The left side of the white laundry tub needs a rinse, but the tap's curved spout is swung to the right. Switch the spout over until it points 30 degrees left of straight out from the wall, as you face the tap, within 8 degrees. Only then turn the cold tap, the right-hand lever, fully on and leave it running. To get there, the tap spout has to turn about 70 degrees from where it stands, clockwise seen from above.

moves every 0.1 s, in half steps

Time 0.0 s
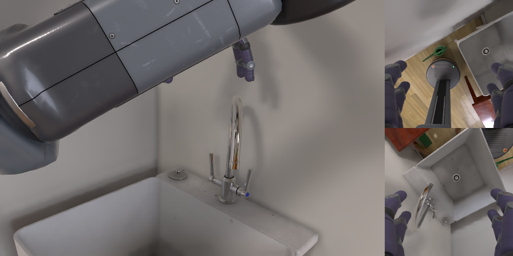C520 R508538432500600500403500474151t522413676i522587676m478587676r478413676e521492329 L375533429500600500597500526151t522588676i522412676m478412676r478588676e298490359

Rt500501500i500499500m500499500r500501500
R506506503503502500500t500509500i500491500m500491500r500509500
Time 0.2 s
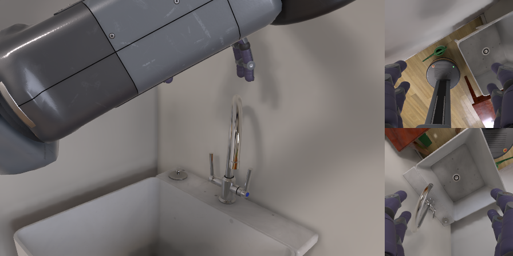C520 R508538432500600500403500474151t522413676i522586676m478586676r478414676e521492329 L375533429500600500597500526151t522588676i522412676m478412676r478588676e298490359

R515514511508508500500t500512500i500488500m500488500r500512500
R527524521515512502500t500511500i500489500m500489500r500511500
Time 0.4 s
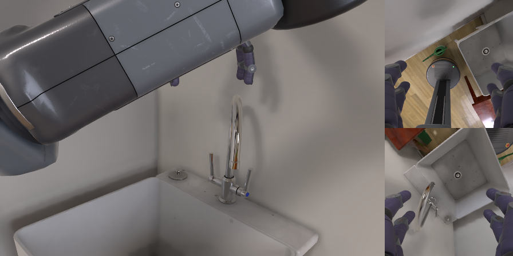C520 R510540434500600505402501478135t522423676i522577676m478577676r478423676e521493328 L375533429500600500597500526151t522588676i522412676m478412676r478588676e299490359

R538534527521516502500t500508499i500490499m500490499r500510499
R544538530525518501500t500505500i500489500m500489500r500511500
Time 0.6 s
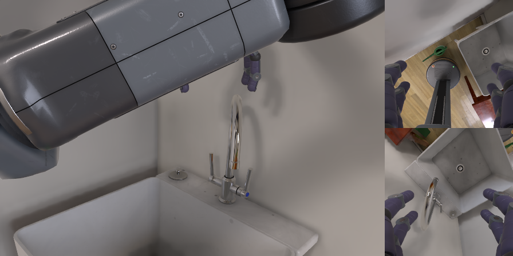C520 R515544438499599513401501485125t522428676i522571676m478571676r478429676e523495325 L375533429500600500597500526151t522588676i522412676m478412676r478588676e299490359

R542538532525518501500t500505500i500489500m500489500r500511500
R540540532525520501500t500506500i500488500m500488500r500512500
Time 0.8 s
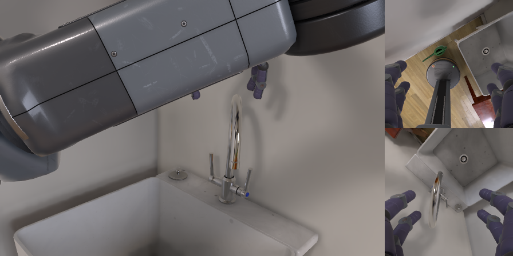C520 R520549442500597523400502492115t522430676i522565676m478565676r478435676e524497322 L376533429500600500597500526151t522588676i522412676m478412676r478588676e299490359

R538542533525520501500t500508500i500489500m500489500r500511500
R534542531525518501500t500508500i500489500m500489500r500511500
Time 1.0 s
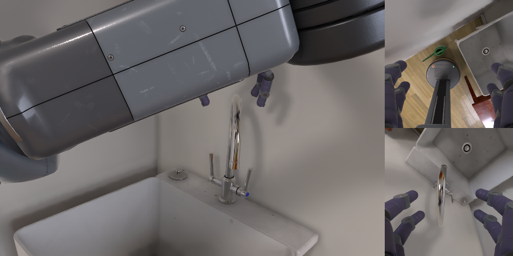C520 R524553446501595532400501500103t522435676i522558676m478558676r478442676e525499320 L375533429500600500597500526151t522588676i522412676m478412676r478588676e299490359

R530544530523516501500t500508500i500488500m500488500r500512500
R524542527517512501500t500509500i500488500m500488500r500512500
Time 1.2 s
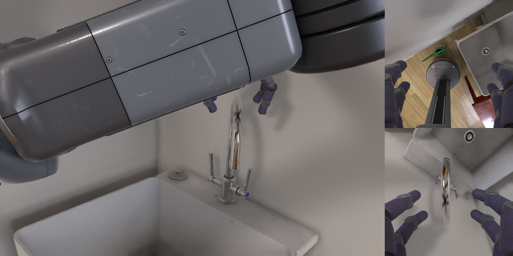C520 R527558449503592539400500506091t522440676i522551676m478551676r478449676e525500318 L375533429500600500597500526151t522588676i522412676m478412676r478588676e298490359

R513536520511508501500t500509500i500488500m500488500r500512500
R506526513t500509500i500488500m500488500r500512500
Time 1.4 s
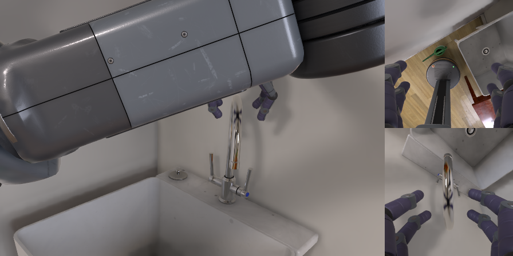C520 R529562452503591542400500508078t522446676i522544676m478544676r478456676e526502318 L376533429500600500597500526151t522588676i522412676m478412676r478588676e299490359

R502516509t500509500i500488500m500488500r500512500
R501510504t500511500i500488500m500488500r500512500
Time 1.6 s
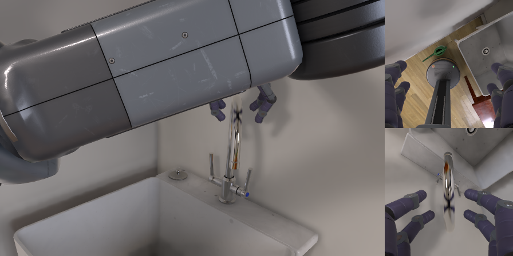C520 R529564453503591542400500508066t522452676i522537676m478537676r478463676e526502319 L375533429500600500597500526151t522588676i522412676m478412676r478588676e299490359

Rt500512500i500488500m500488500r500512500
Rt500512500i500487500m500487500r500513500
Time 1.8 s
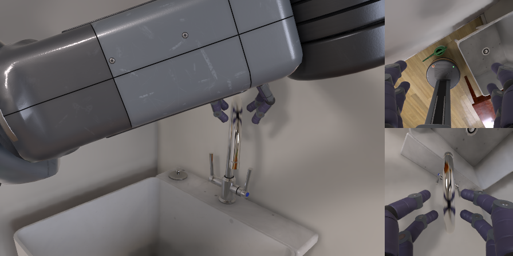C520 R529564453503591542400500508051t522460676i522530676m478530676r478470676e526502319 L376533429500600500597500526151t522588676i522412676m478412676r478588676e299490359

R499498499t500512500i500487500m500487500r500513500
Rt500512500i500494500m500494500r500506500
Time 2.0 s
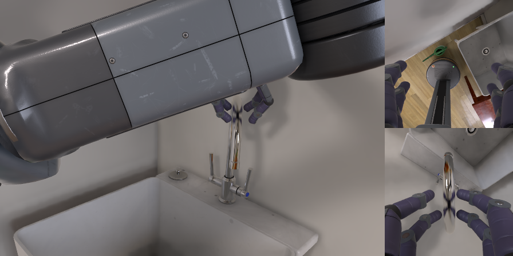C520 R529564453503591542400500508036t522467676i522522676m478522676r478478676e526502319 L376533429500600500597500526151t522588676i522412676m478412676r478588676e299490359

Rt500512500i500494500m500494500r500506500
Rt500512500
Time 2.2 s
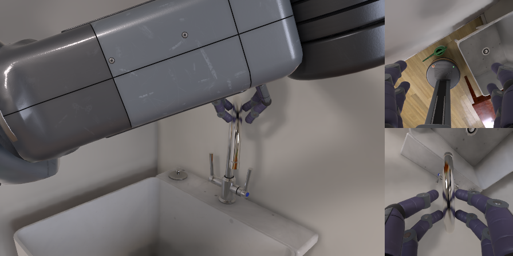C520 R529564453503591542400500508027t522475676i522520676m478520676r478480676e526502319 L375533429500600500597500526151t522588676i522412676m478412676r478588676e299490359

R489500502500510500500t500502499i500494498m500494498r500506498
R476500503500520500500t500508496i500482493m500483493r500518493
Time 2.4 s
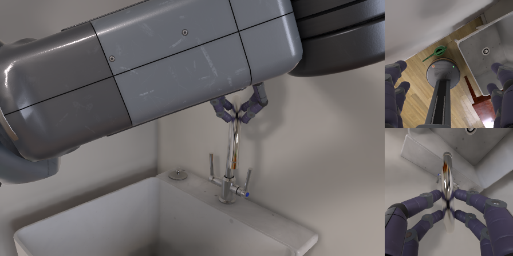C520 R527564453505591542401500513021t522477676i522518676m478518676r478481676e526501319 L376533429500600500597500526151t522588676i522412676m478412676r478588676e299490359

R462498505500528500500t500513493i500474488m500474488r500527488
R453498510500534500500t500519491i500469484m500469484r500534483
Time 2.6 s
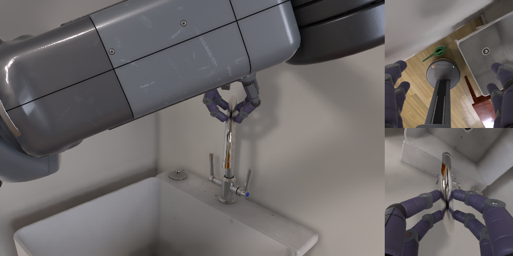C520 R523564454510591541403500525017t522478674i522515675m478516675r478482676e525499320 L376533429500600500597500526151t522588676i522412676m478412676r478588676e299490359

R448496514501536499500t500526488i500462478m500461477r500543475e493486534
R448496517501536499500t500526487i500461477m500460476r500544474e494490541
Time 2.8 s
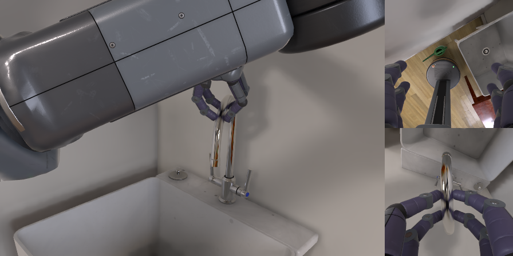C520 R518564455517591539408500539016t522479674i522515674m478515674r478482676e524497324 L375533429500600500597500526151t522588676i522412676m478412676r478588676e299490359

R452496522500536500500t500526488e492490548
R455494525501536501500
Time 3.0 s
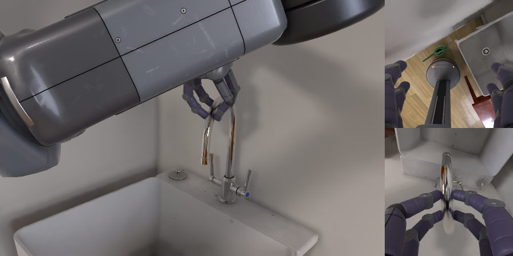C520 R513564458522591535414500552016t522479674i522514674m478515674r478482675e523496330 L376533429500600500597500526151t522588676i522412676m478412676r478588676e299490359

R458496525503534500500
R463496525501532499500e492508556
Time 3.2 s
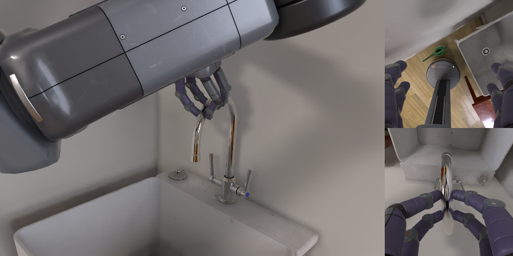C520 R509564461527591533422500563016t522479674i522514674m478515674r478482676e522496336 L376533429500600500597500526151t522588676i522412676m478412676r478588676e299490359

R468494527500530500500e489508559
R470494527501528499500e480492553
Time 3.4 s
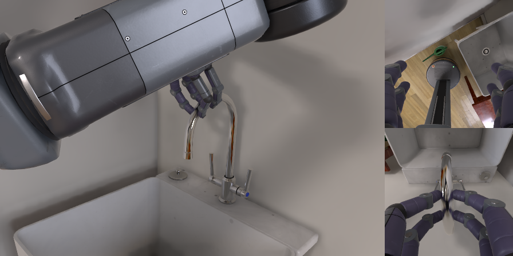C520 R506564463530591528430501572016t522479674i522515674m478515674r478482675e521497343 L376533429500600500597500526151t522588676i522412676m478412676r478588676e299490359

R473494527501528499500e471476551
R474494531503528500500e456458553
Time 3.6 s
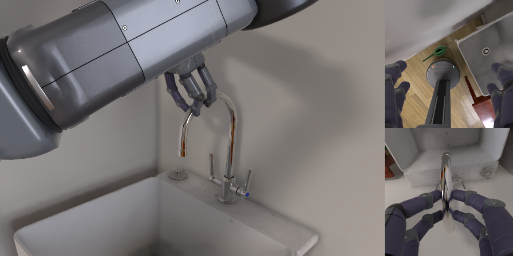C520 R503564466533591525439501579016t522479674i522514674m478515674r478482675e517494349 L376533429500600500597500526151t522588676i522412676m478412676r478588676e299490359

R473494535503530500500
R479494533501526499500
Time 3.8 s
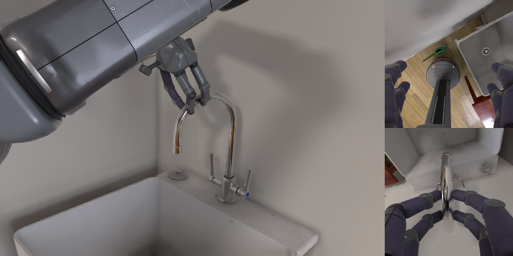C520 R501564470536591521449501586016t522479674i522515674m478515674r478482676e511489355 L376533429500600500597500526151t522588676i522412676m478412676r478588676e299490359

R485494525501518499500
R489498515501514499500e468478524
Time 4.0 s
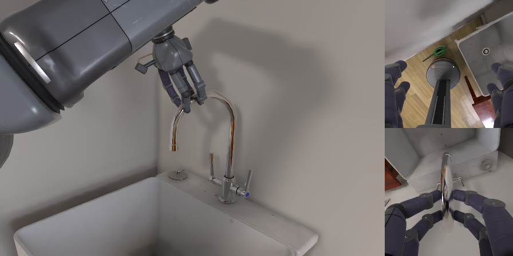C520 R499564473538591518455501589016t522479674i522515674m478514674r478482676e507487360 L375533429500600500597500526151t522588676i522412676m478412676r478588676e299490359

R488500511500510500500e442448523
R491498514500510500500e414426521
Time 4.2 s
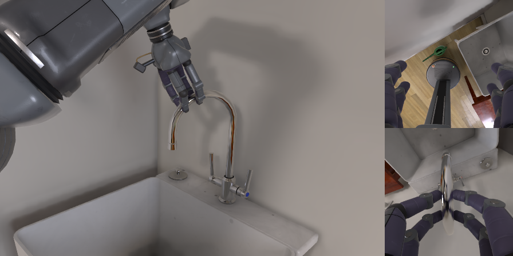C520 R499564474538591516459501591016t522479674i522515674m478514674r478482675e501482363 L376533429500600500597500526151t522588676i522412676m478412676r478588676e299490359

R491496519501516499500e411440527
R489496524501518499500t500522490i500466481m500466481r500539478e416460533
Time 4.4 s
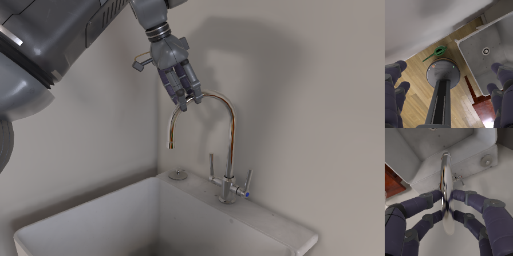C520 R498564476539591514466501594016t522479674i522514674m478515674r478482676e491475366 L375533429500600500597500526151t522588676i522412676m478412676r478588676e299490359

R490494522501514499500t500509497i500485494m500485494r500518493e435474529
R495494515501510499500t500499500i500500501m500500501r500500501e461488519
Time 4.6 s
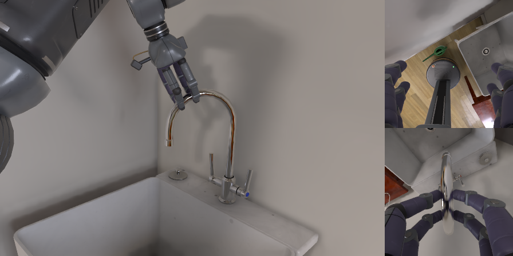C520 R497564479540591511471501596017t522479674i522515675m478515675r478481676e483472370 L375533429500600500597500526151t522588676i522412676m478412676r478588676e299490359

Rt500498500i500501500m500502500r500499500e482496510
Rt500497500i500503500m500503500r500498500
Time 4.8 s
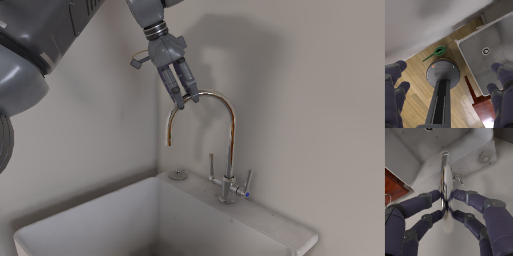C520 R497564479540591511473500596021t522477674i522517675m478517675r478479677e481472371 L375533429500600500597500526151t522588676i522412676m478412676r478588676e299490359

R501498499t500497500i500503499m500503499r500498499
Rt500493501i500511500m500511500r500491499
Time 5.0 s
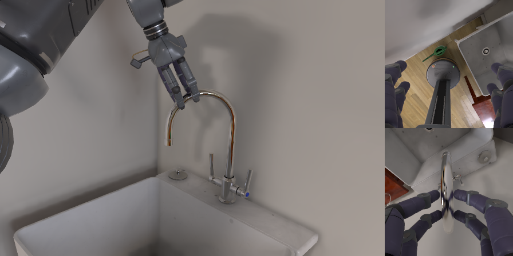C520 R497564479540591512472500596025t522475674i522519675m478519675r478477676e481472371 L375533429500600500597500526151t522588676i522412676m478412676r478588676e298490359

Ri500511500m500511500r500490499
Rt500498501i500509501m500509501r500493500
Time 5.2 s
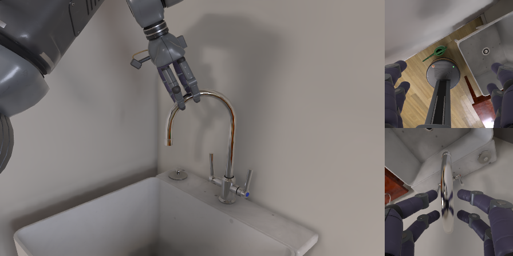C520 R497564479540591512472500596037t522470675i522527675m478527675r478471676e481472371 L375533429500600500597500526151t522588676i522412676m478412676r478588676e298490359

Rt500500501r500498500
R500500497
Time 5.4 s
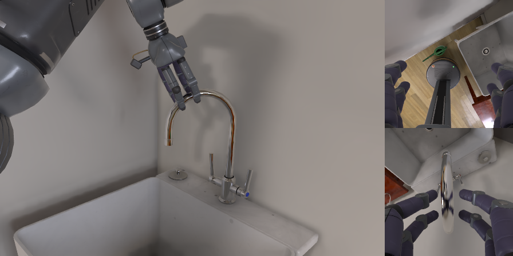C520 R497564479540591512472500596039t522471676i522529676m478529676r478470676e481472371 L375533429500600500597500526151t522588676i522412676m478412676r478588676e298490359

Rm500501500
Ri500501500
hold
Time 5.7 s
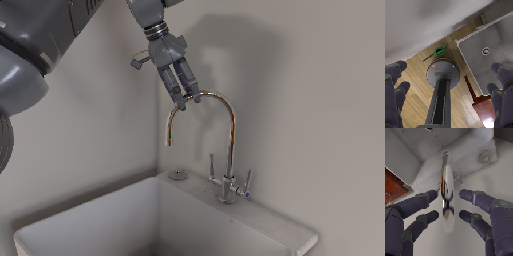C520 R497564479540591512472500596039t522471676i522529676m478529676r478470676e481472371 L376533429500600500597500526151t522588676i522412676m478412676r478588676e299490359

hold
R493486495
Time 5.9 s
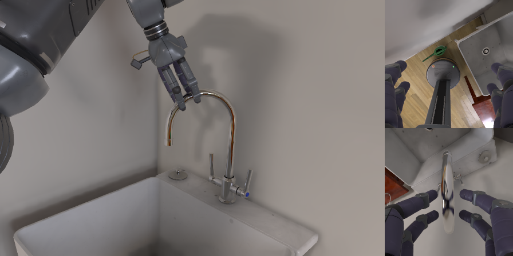C520 R497564479540591512472500596039t522471676i522529676m478529676r478470676e481472371 L376533429500600500597500526151t522588676i522412676m478412676r478588676e299490359

R491474490500498500500
R493460474503494500500
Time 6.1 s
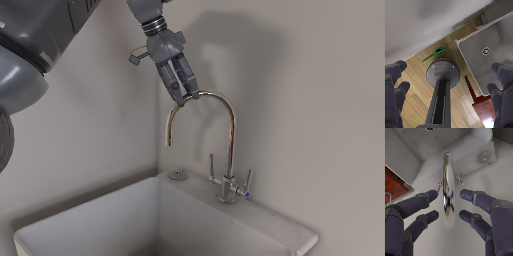C520 R496560477540591512471500596040t522471676i522530676m478529676r478470676e481470369 L375533429500600500597500526151t522588676i522412676m478412676r478588676e299490359

R504456456504492499500e535482444
R524464443504486499500e563494424
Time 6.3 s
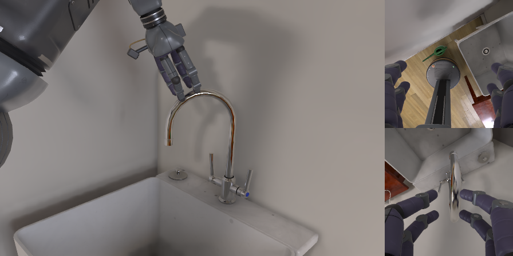C520 R497555472540590516467498594040t522471676i522530676m478529676r478470676e485468362 L375533429500600500597500526151t522588676i522412676m478412676r478588676e299490359

R543480434504482499500e570500410
R560510438506480500500e582522412
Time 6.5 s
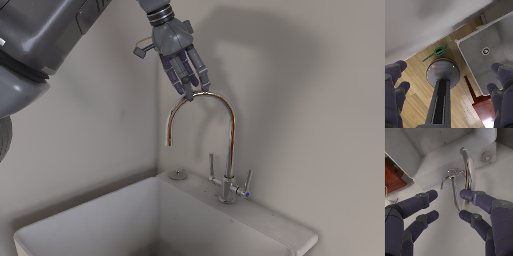C520 R502554465539589522459496591040t522471676i522530676m478529676r478470676e493468352 L375533429500600500597500526151t522588676i522412676m478412676r478588676e298490359

R570542452507478499500e586542425
R571566471506478497500
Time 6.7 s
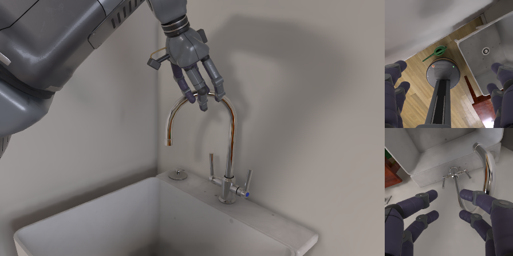C520 R510560460537589528451493587040t522471676i522530676m478529676r478470676e503473343 L376533429500600500597500526151t522588676i522412676m478412676r478588676e299490359

R566576483506478497500
R560580494506476497500
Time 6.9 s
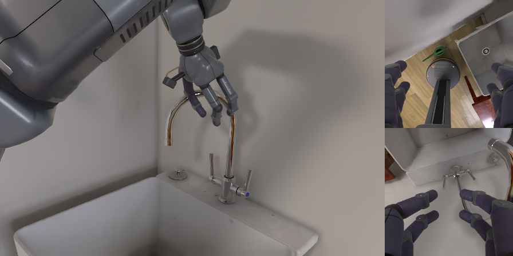C520 R518569460535588533444491582040t522471676i522530676m478529676r478470676e509477338 L376533429500600500597500526151t522588676i522412676m478412676r478588676e298490359

R558582501507476499500t500502500i500499500m500499500r500501500e530532486
R556584506507478499500t500505500i500495500m500495500r500505500
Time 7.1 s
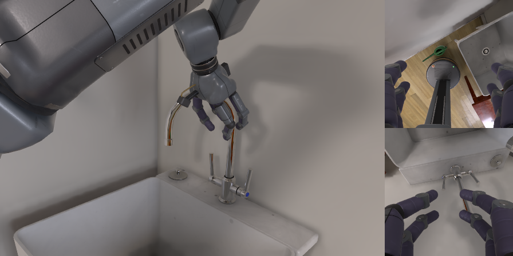C520 R524578460532587539436489576038t522472676i522529676m478529676r478470676e513481337 L375533429500600500597500526151t522588676i522412676m478412676r478588676e298490359

R555586510509478498500t500504500
R553588517509476498500t500502500i500498500m500498500r500502500
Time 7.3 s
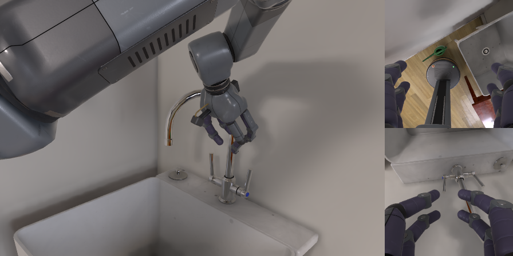C520 R529588462528585544429487570031t522475676i522526676m478525676r478474676e516486336 L375533429500600500597500526151t522588676i522412676m478412676r478588676e298490359

R550588522509476498500t500508498i500489497m500489497r500511497
R547588525509478498500t500501500i500499500m500499500r500501500
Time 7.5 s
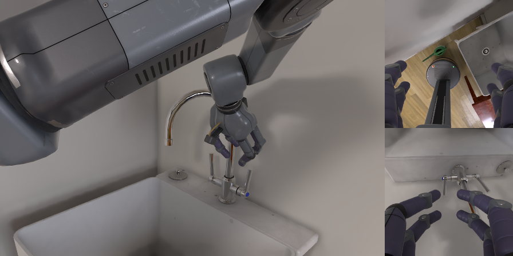C520 R535598465524584549423486562024t522479675i522522675m478521675r478478675e520493337 L376533429500600500597500526151t522588676i522412676m478412676r478588676e298490359

R545588526509478498500t500501501
R538578527507480499500t500503501i500498502m500499502r500502502
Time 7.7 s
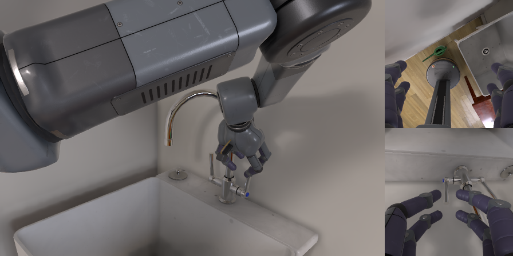C520 R539608468520582553418485555027t522477676i522523675m478523675r478477675e524501339 L375533429500600500597500526151t522588676i522412676m478412676r478588676e298490359

R533566527507484499500i500497501m500497501r500503501
R526552522507488499500t500506500i500495500m500496500r500505500
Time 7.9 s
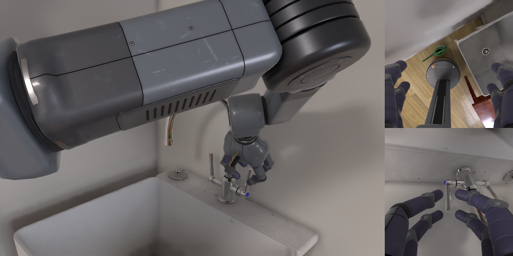C520 R542615471517581556415484550019t522482676i522520676m478520676r478479676e526509340 L376533429500600500597500526151t522588676i522412676m478412676r478588676e298490359

R517540519504494499500t500505500i500494500m500494500r500506500
R511526515501498499500t500505500i500495500m500495500r500506500
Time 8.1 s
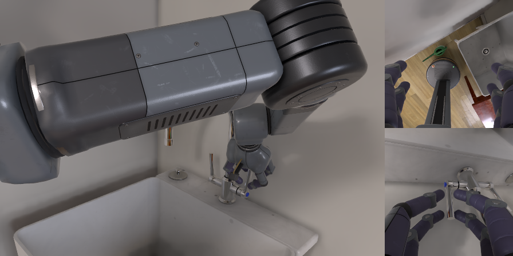C520 R544619473516580557414483548013t522485676i522517676m478518676r478482676e527514342 L376533429500600500597500526151t522588676i522412676m478412676r478588676e298490359

R505518509t500505500i500495500m500495500r500505500
R503508506t500505500i500494500m500495500r500506500
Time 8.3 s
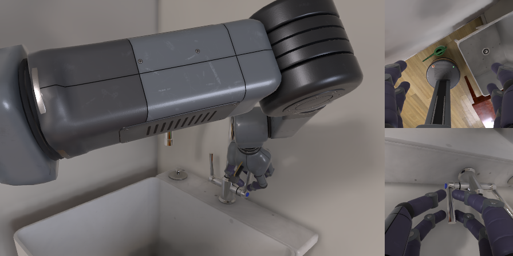C520 R544621474516580557414483548008t522488676i522515676m478515676r478485676e527517343 L375533429500600500597500526151t522588676i522412676m478412676r478588676e298490359

Rt500505500i500494500m500495500r500506500
R500498500t500505500i500494500m500495500r500506500
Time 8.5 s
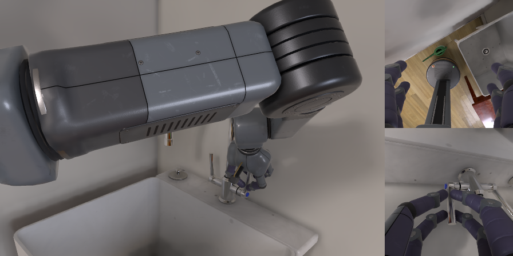C520 R544621474516580557414483548001t522491676i522511676m478512676r478489676e527517343 L376533429500600500597500526151t522588676i522412676m478412676r478588676e298490359

Rt500504500i500494500m500494500r500506500
Rm500494500
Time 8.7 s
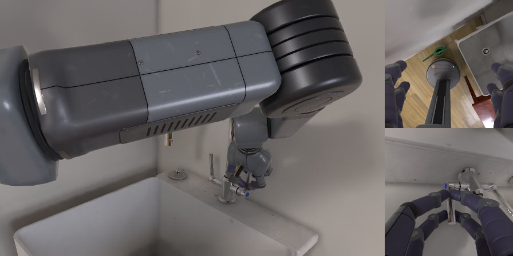C520 R544621474516580557414483548000t522492677i522509677m478510677r478492677e527517343 L376533429500600500597500526151t522588676i522412676m478412676r478588676e299490359

Rt500506497i500491496m500492496r500509496
Rt500506497i500492496m500493496r500508496
R501498501t500505498i500494497m500495497r500505497
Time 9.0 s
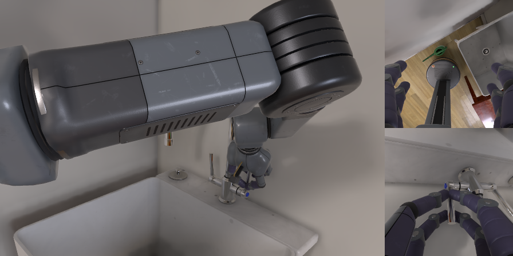C520 R544621474516580557414483548000t522493676i522508676m478509676r478493676e527517343 L375533429500600500597500526151t522588676i522412676m478412676r478588676e299490359

Ri500494497r500505498
hold
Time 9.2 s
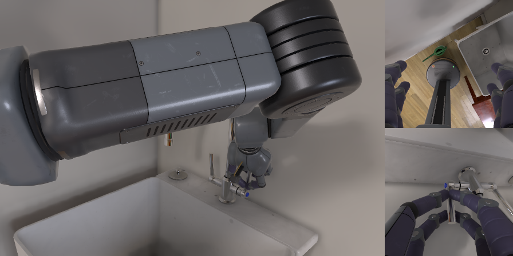C520 R544621475516580557414483548000t522493676i522508676m478509676r478493676e527518343 L376533429500600500597500526151t522588676i522412676m478412676r478588676e299490359

Rt500504498r500505498
Ri500494498
R497498497t500503498
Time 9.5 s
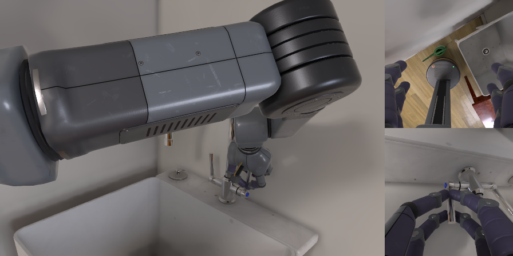C520 R544620475516580557414483548000t522493676i522509676m478509676r478493676e527518343 L375533429500600500597500526151t522588676i522412676m478412676r478588676e299490359

R488498489499500499500m500495498
R480498481499500496500r500504498
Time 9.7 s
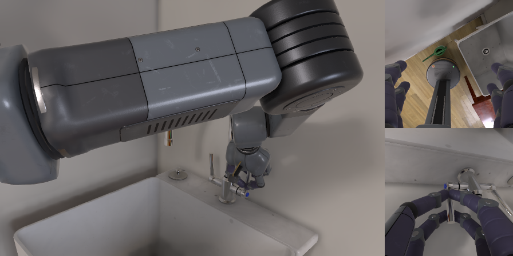C520 R543620473517580557414484548000t522493676i522508676m478509676r478493676e527516343 L376533429500600500597500526151t522588676i522412676m478412676r478588676e298490359

R470502470496500493500i500495498m500495498
R465506464493500493500
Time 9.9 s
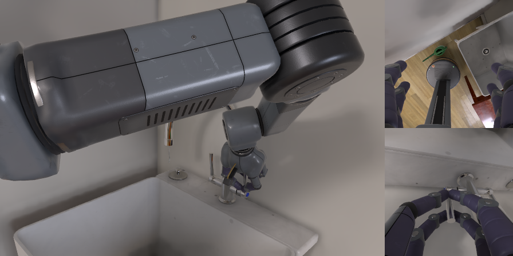C520 R540621470519581556413488548000t522493676i522508676m478509676r478493676e526512343 L376533429500600500597500526151t522588676i522412676m478412676r478588676e299490359

R462514461493500493500m500495498
R464524463495500491500
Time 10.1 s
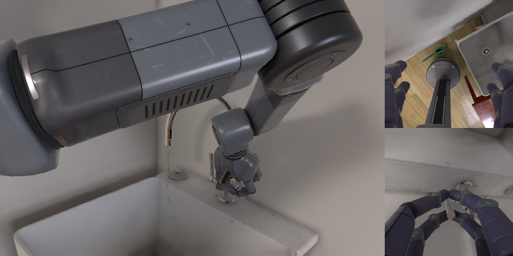C520 R536623466522581554413491548000t522493676i522508676m478509676r478494675e525509343 L375533429500600500597500526151t522588676i522412676m478412676r478588676e299490359

R469534469493500490500i500496498m500496498
R476538473492500491500
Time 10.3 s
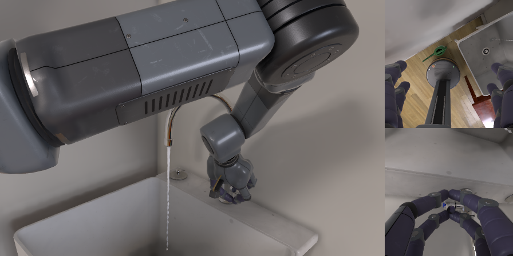C520 R533627463525581552413496548000t522493676i522508676m478508676r478493676e524508344 L375533429500600500597500526151t522588676i522412676m478412676r478588676e299490359

R483536481495500494500r500503499
R488530489496500496500t500503498m500496498
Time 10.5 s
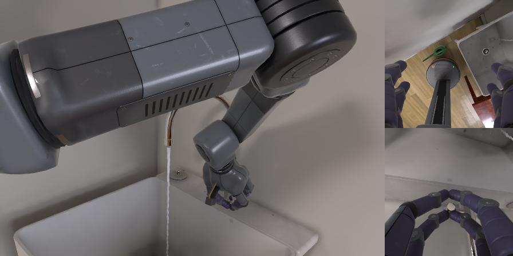C520 R531630461527581551413499548000t522493676i522508676m478509676r478492676e525509345 L375533429500600500597500526151t522588676i522412676m478412676r478588676e299490359

R492524494r500504498
R496518496
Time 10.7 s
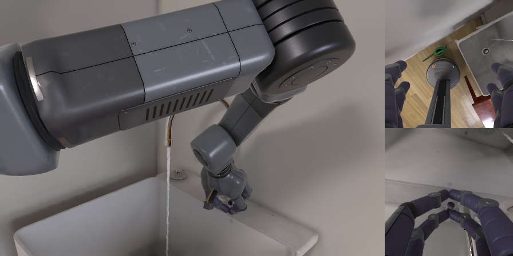C520 R531632460528582551413500548000t522493675i522508676m478509676r478492676e525511346 L376533429500600500597500526151t522588676i522412676m478412676r478588676e298490359

R497510497i500496498
Rt500503499
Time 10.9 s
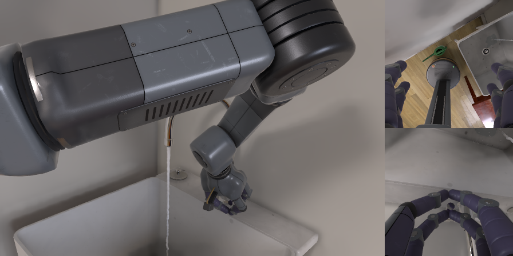C520 R531633460528581551413500549000t522493675i522508676m478509675r478491676e525511346 L375533429500600500597500526151t522588676i522412676m478412676r478588676e298490359

Rr500506498
Rt500502499m500495499
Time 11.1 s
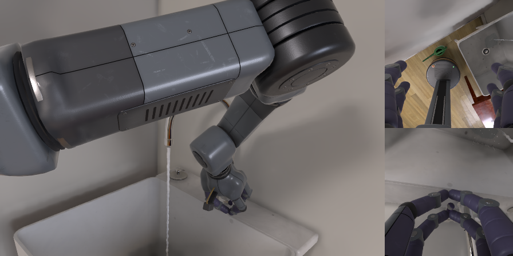C520 R531633460528581551413500549000t522493675i522508676m478509675r478491676e525511346 L375533429500600500597500526151t522588676i522412676m478412676r478588676e298490359

R497502497497500500500t500499500i500499500m500498500r500503499
R493492490t500477506i500523506m500521506r500480506
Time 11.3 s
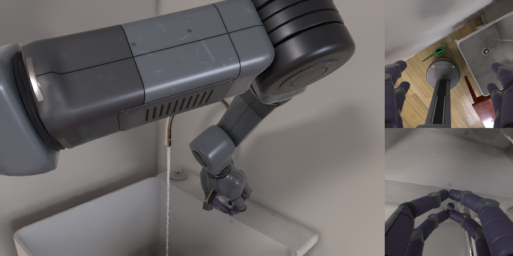C520 R531632460528582550413500549000t522491676i522509676m478509676r478491676e525511346 L375533429500600500597500526151t522588676i522412676m478412676r478588676e298490359

R490476482t500439507i500560506m500557506r500443506
R487452477497500503500t500430502i500576500m500575500r500424500
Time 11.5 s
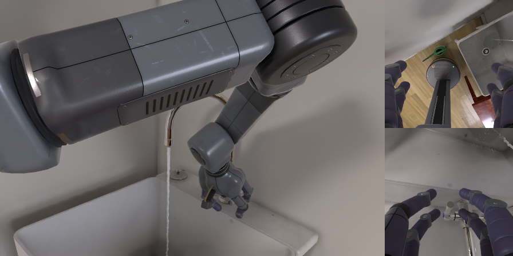C520 R529629458528582550413500549072t522453684i522544684m478542683r478459684e524508345 L376533429500600500597500526151t522588676i522412676m478412676r478588676e299490359

R483432469493500504500t500445494i500560494m500560494r500439494
R480416466490500507500t500470492
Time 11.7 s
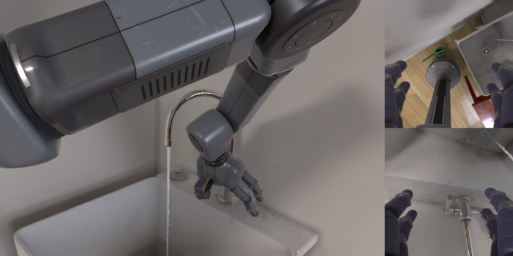C520 R527621454527584547413500549146t522418679i522583679m478582678r478418679e522500342 L376533429500600500597500526151t522588676i522412676m478412676r478588676e299490359

R480410466488500508500i500511496m500511496
R483414472490500507500t500495498
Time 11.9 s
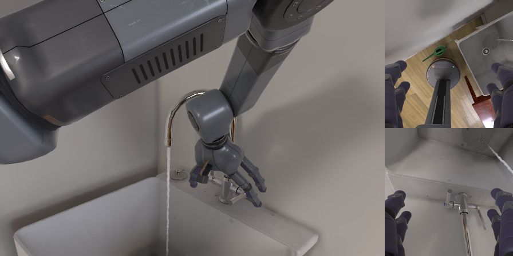C520 R525611450525586544413500549151t522410676i522588676m478587676r478413676e520493337 L375533429500600500597500526151t522588676i522412676m478412676r478588676e299490359

R488430478491500505500i500500499
R492450485493500504500t500501500
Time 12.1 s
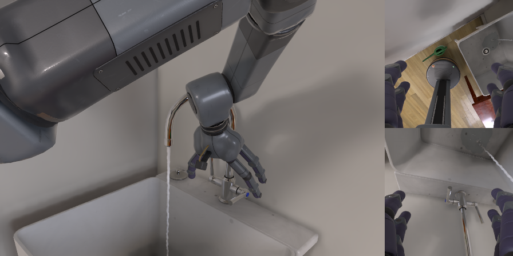C520 R524604447523588541413500549151t522410676i522588676m478588676r478412676e519489333 L375533429500600500597500526151t522588676i522412676m478412676r478588676e299490359

R495468494494498503500t500502500
R499484499
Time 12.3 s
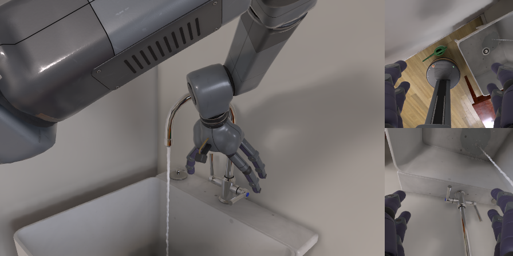C520 R523602447522589540412500548151t522411676i522588676m478588676r478412676e518487331 L375533429500600500597500526151t522588676i522412676m478412676r478588676e299490359

Rt500502500
hold
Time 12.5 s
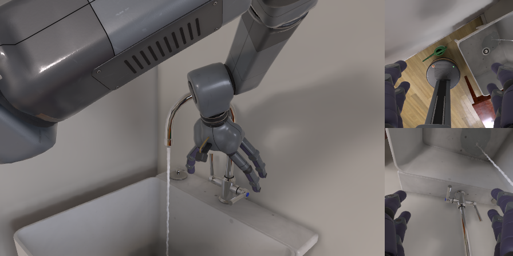C520 R523601447522589540412500548151t522412676i522588676m478588676r478412676e518487331 L376533429500600500597500526151t522588676i522412676m478412676r478588676e299490359

hold
hold
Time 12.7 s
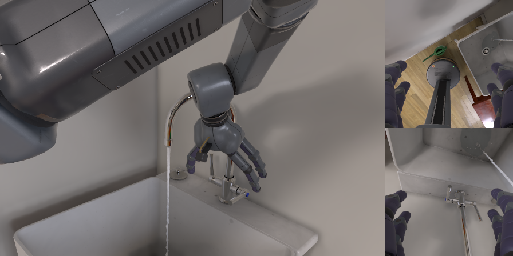C520 R523601447522589540412500548151t522413676i522588676m478588676r478412676e518487331 L376533429500600500597500526151t522588676i522412676m478412676r478588676e299490359

hold
hold
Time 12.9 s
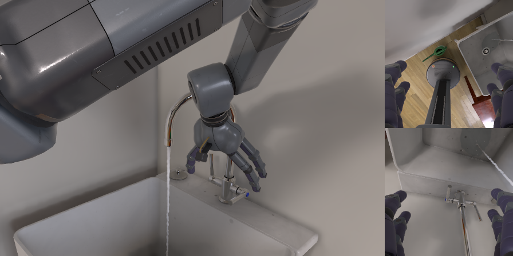C520 R523601447522589540412500548151t522413676i522588676m478588676r478412676e518487331 L375533429500600500597500526151t522588676i522412676m478412676r478588676e299490359

hold
hold
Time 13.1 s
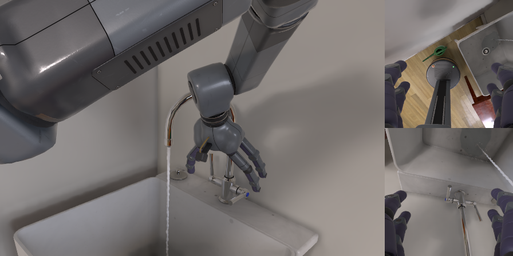C520 R523601447522589540412500548151t522413676i522588676m478588676r478412676e518487331 L376533429500600500597500526151t522588676i522412676m478412676r478588676e299490359

hold
hold
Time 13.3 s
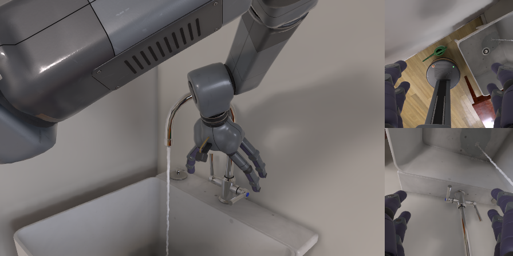C520 R523601447522589540412500548151t522413676i522588676m478588676r478412676e518487331 L375533429500600500597500526151t522588676i522412676m478412676r478588676e299490359

hold
hold
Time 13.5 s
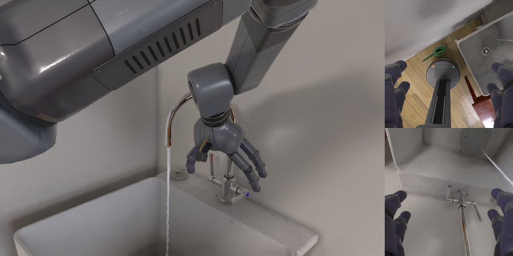C520 R523601447522589540412500548151t522413676i522588676m478588676r478412676e518487331 L375533429500600500597500526151t522588676i522412676m478412676r478588676e299490359

hold
hold
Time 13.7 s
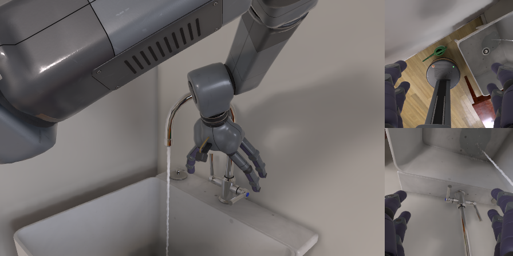C520 R523601447522589540412500548151t522413676i522588676m478588676r478412676e518487331 L375533429500600500597500526151t522588676i522412676m478412676r478588676e298490359

done
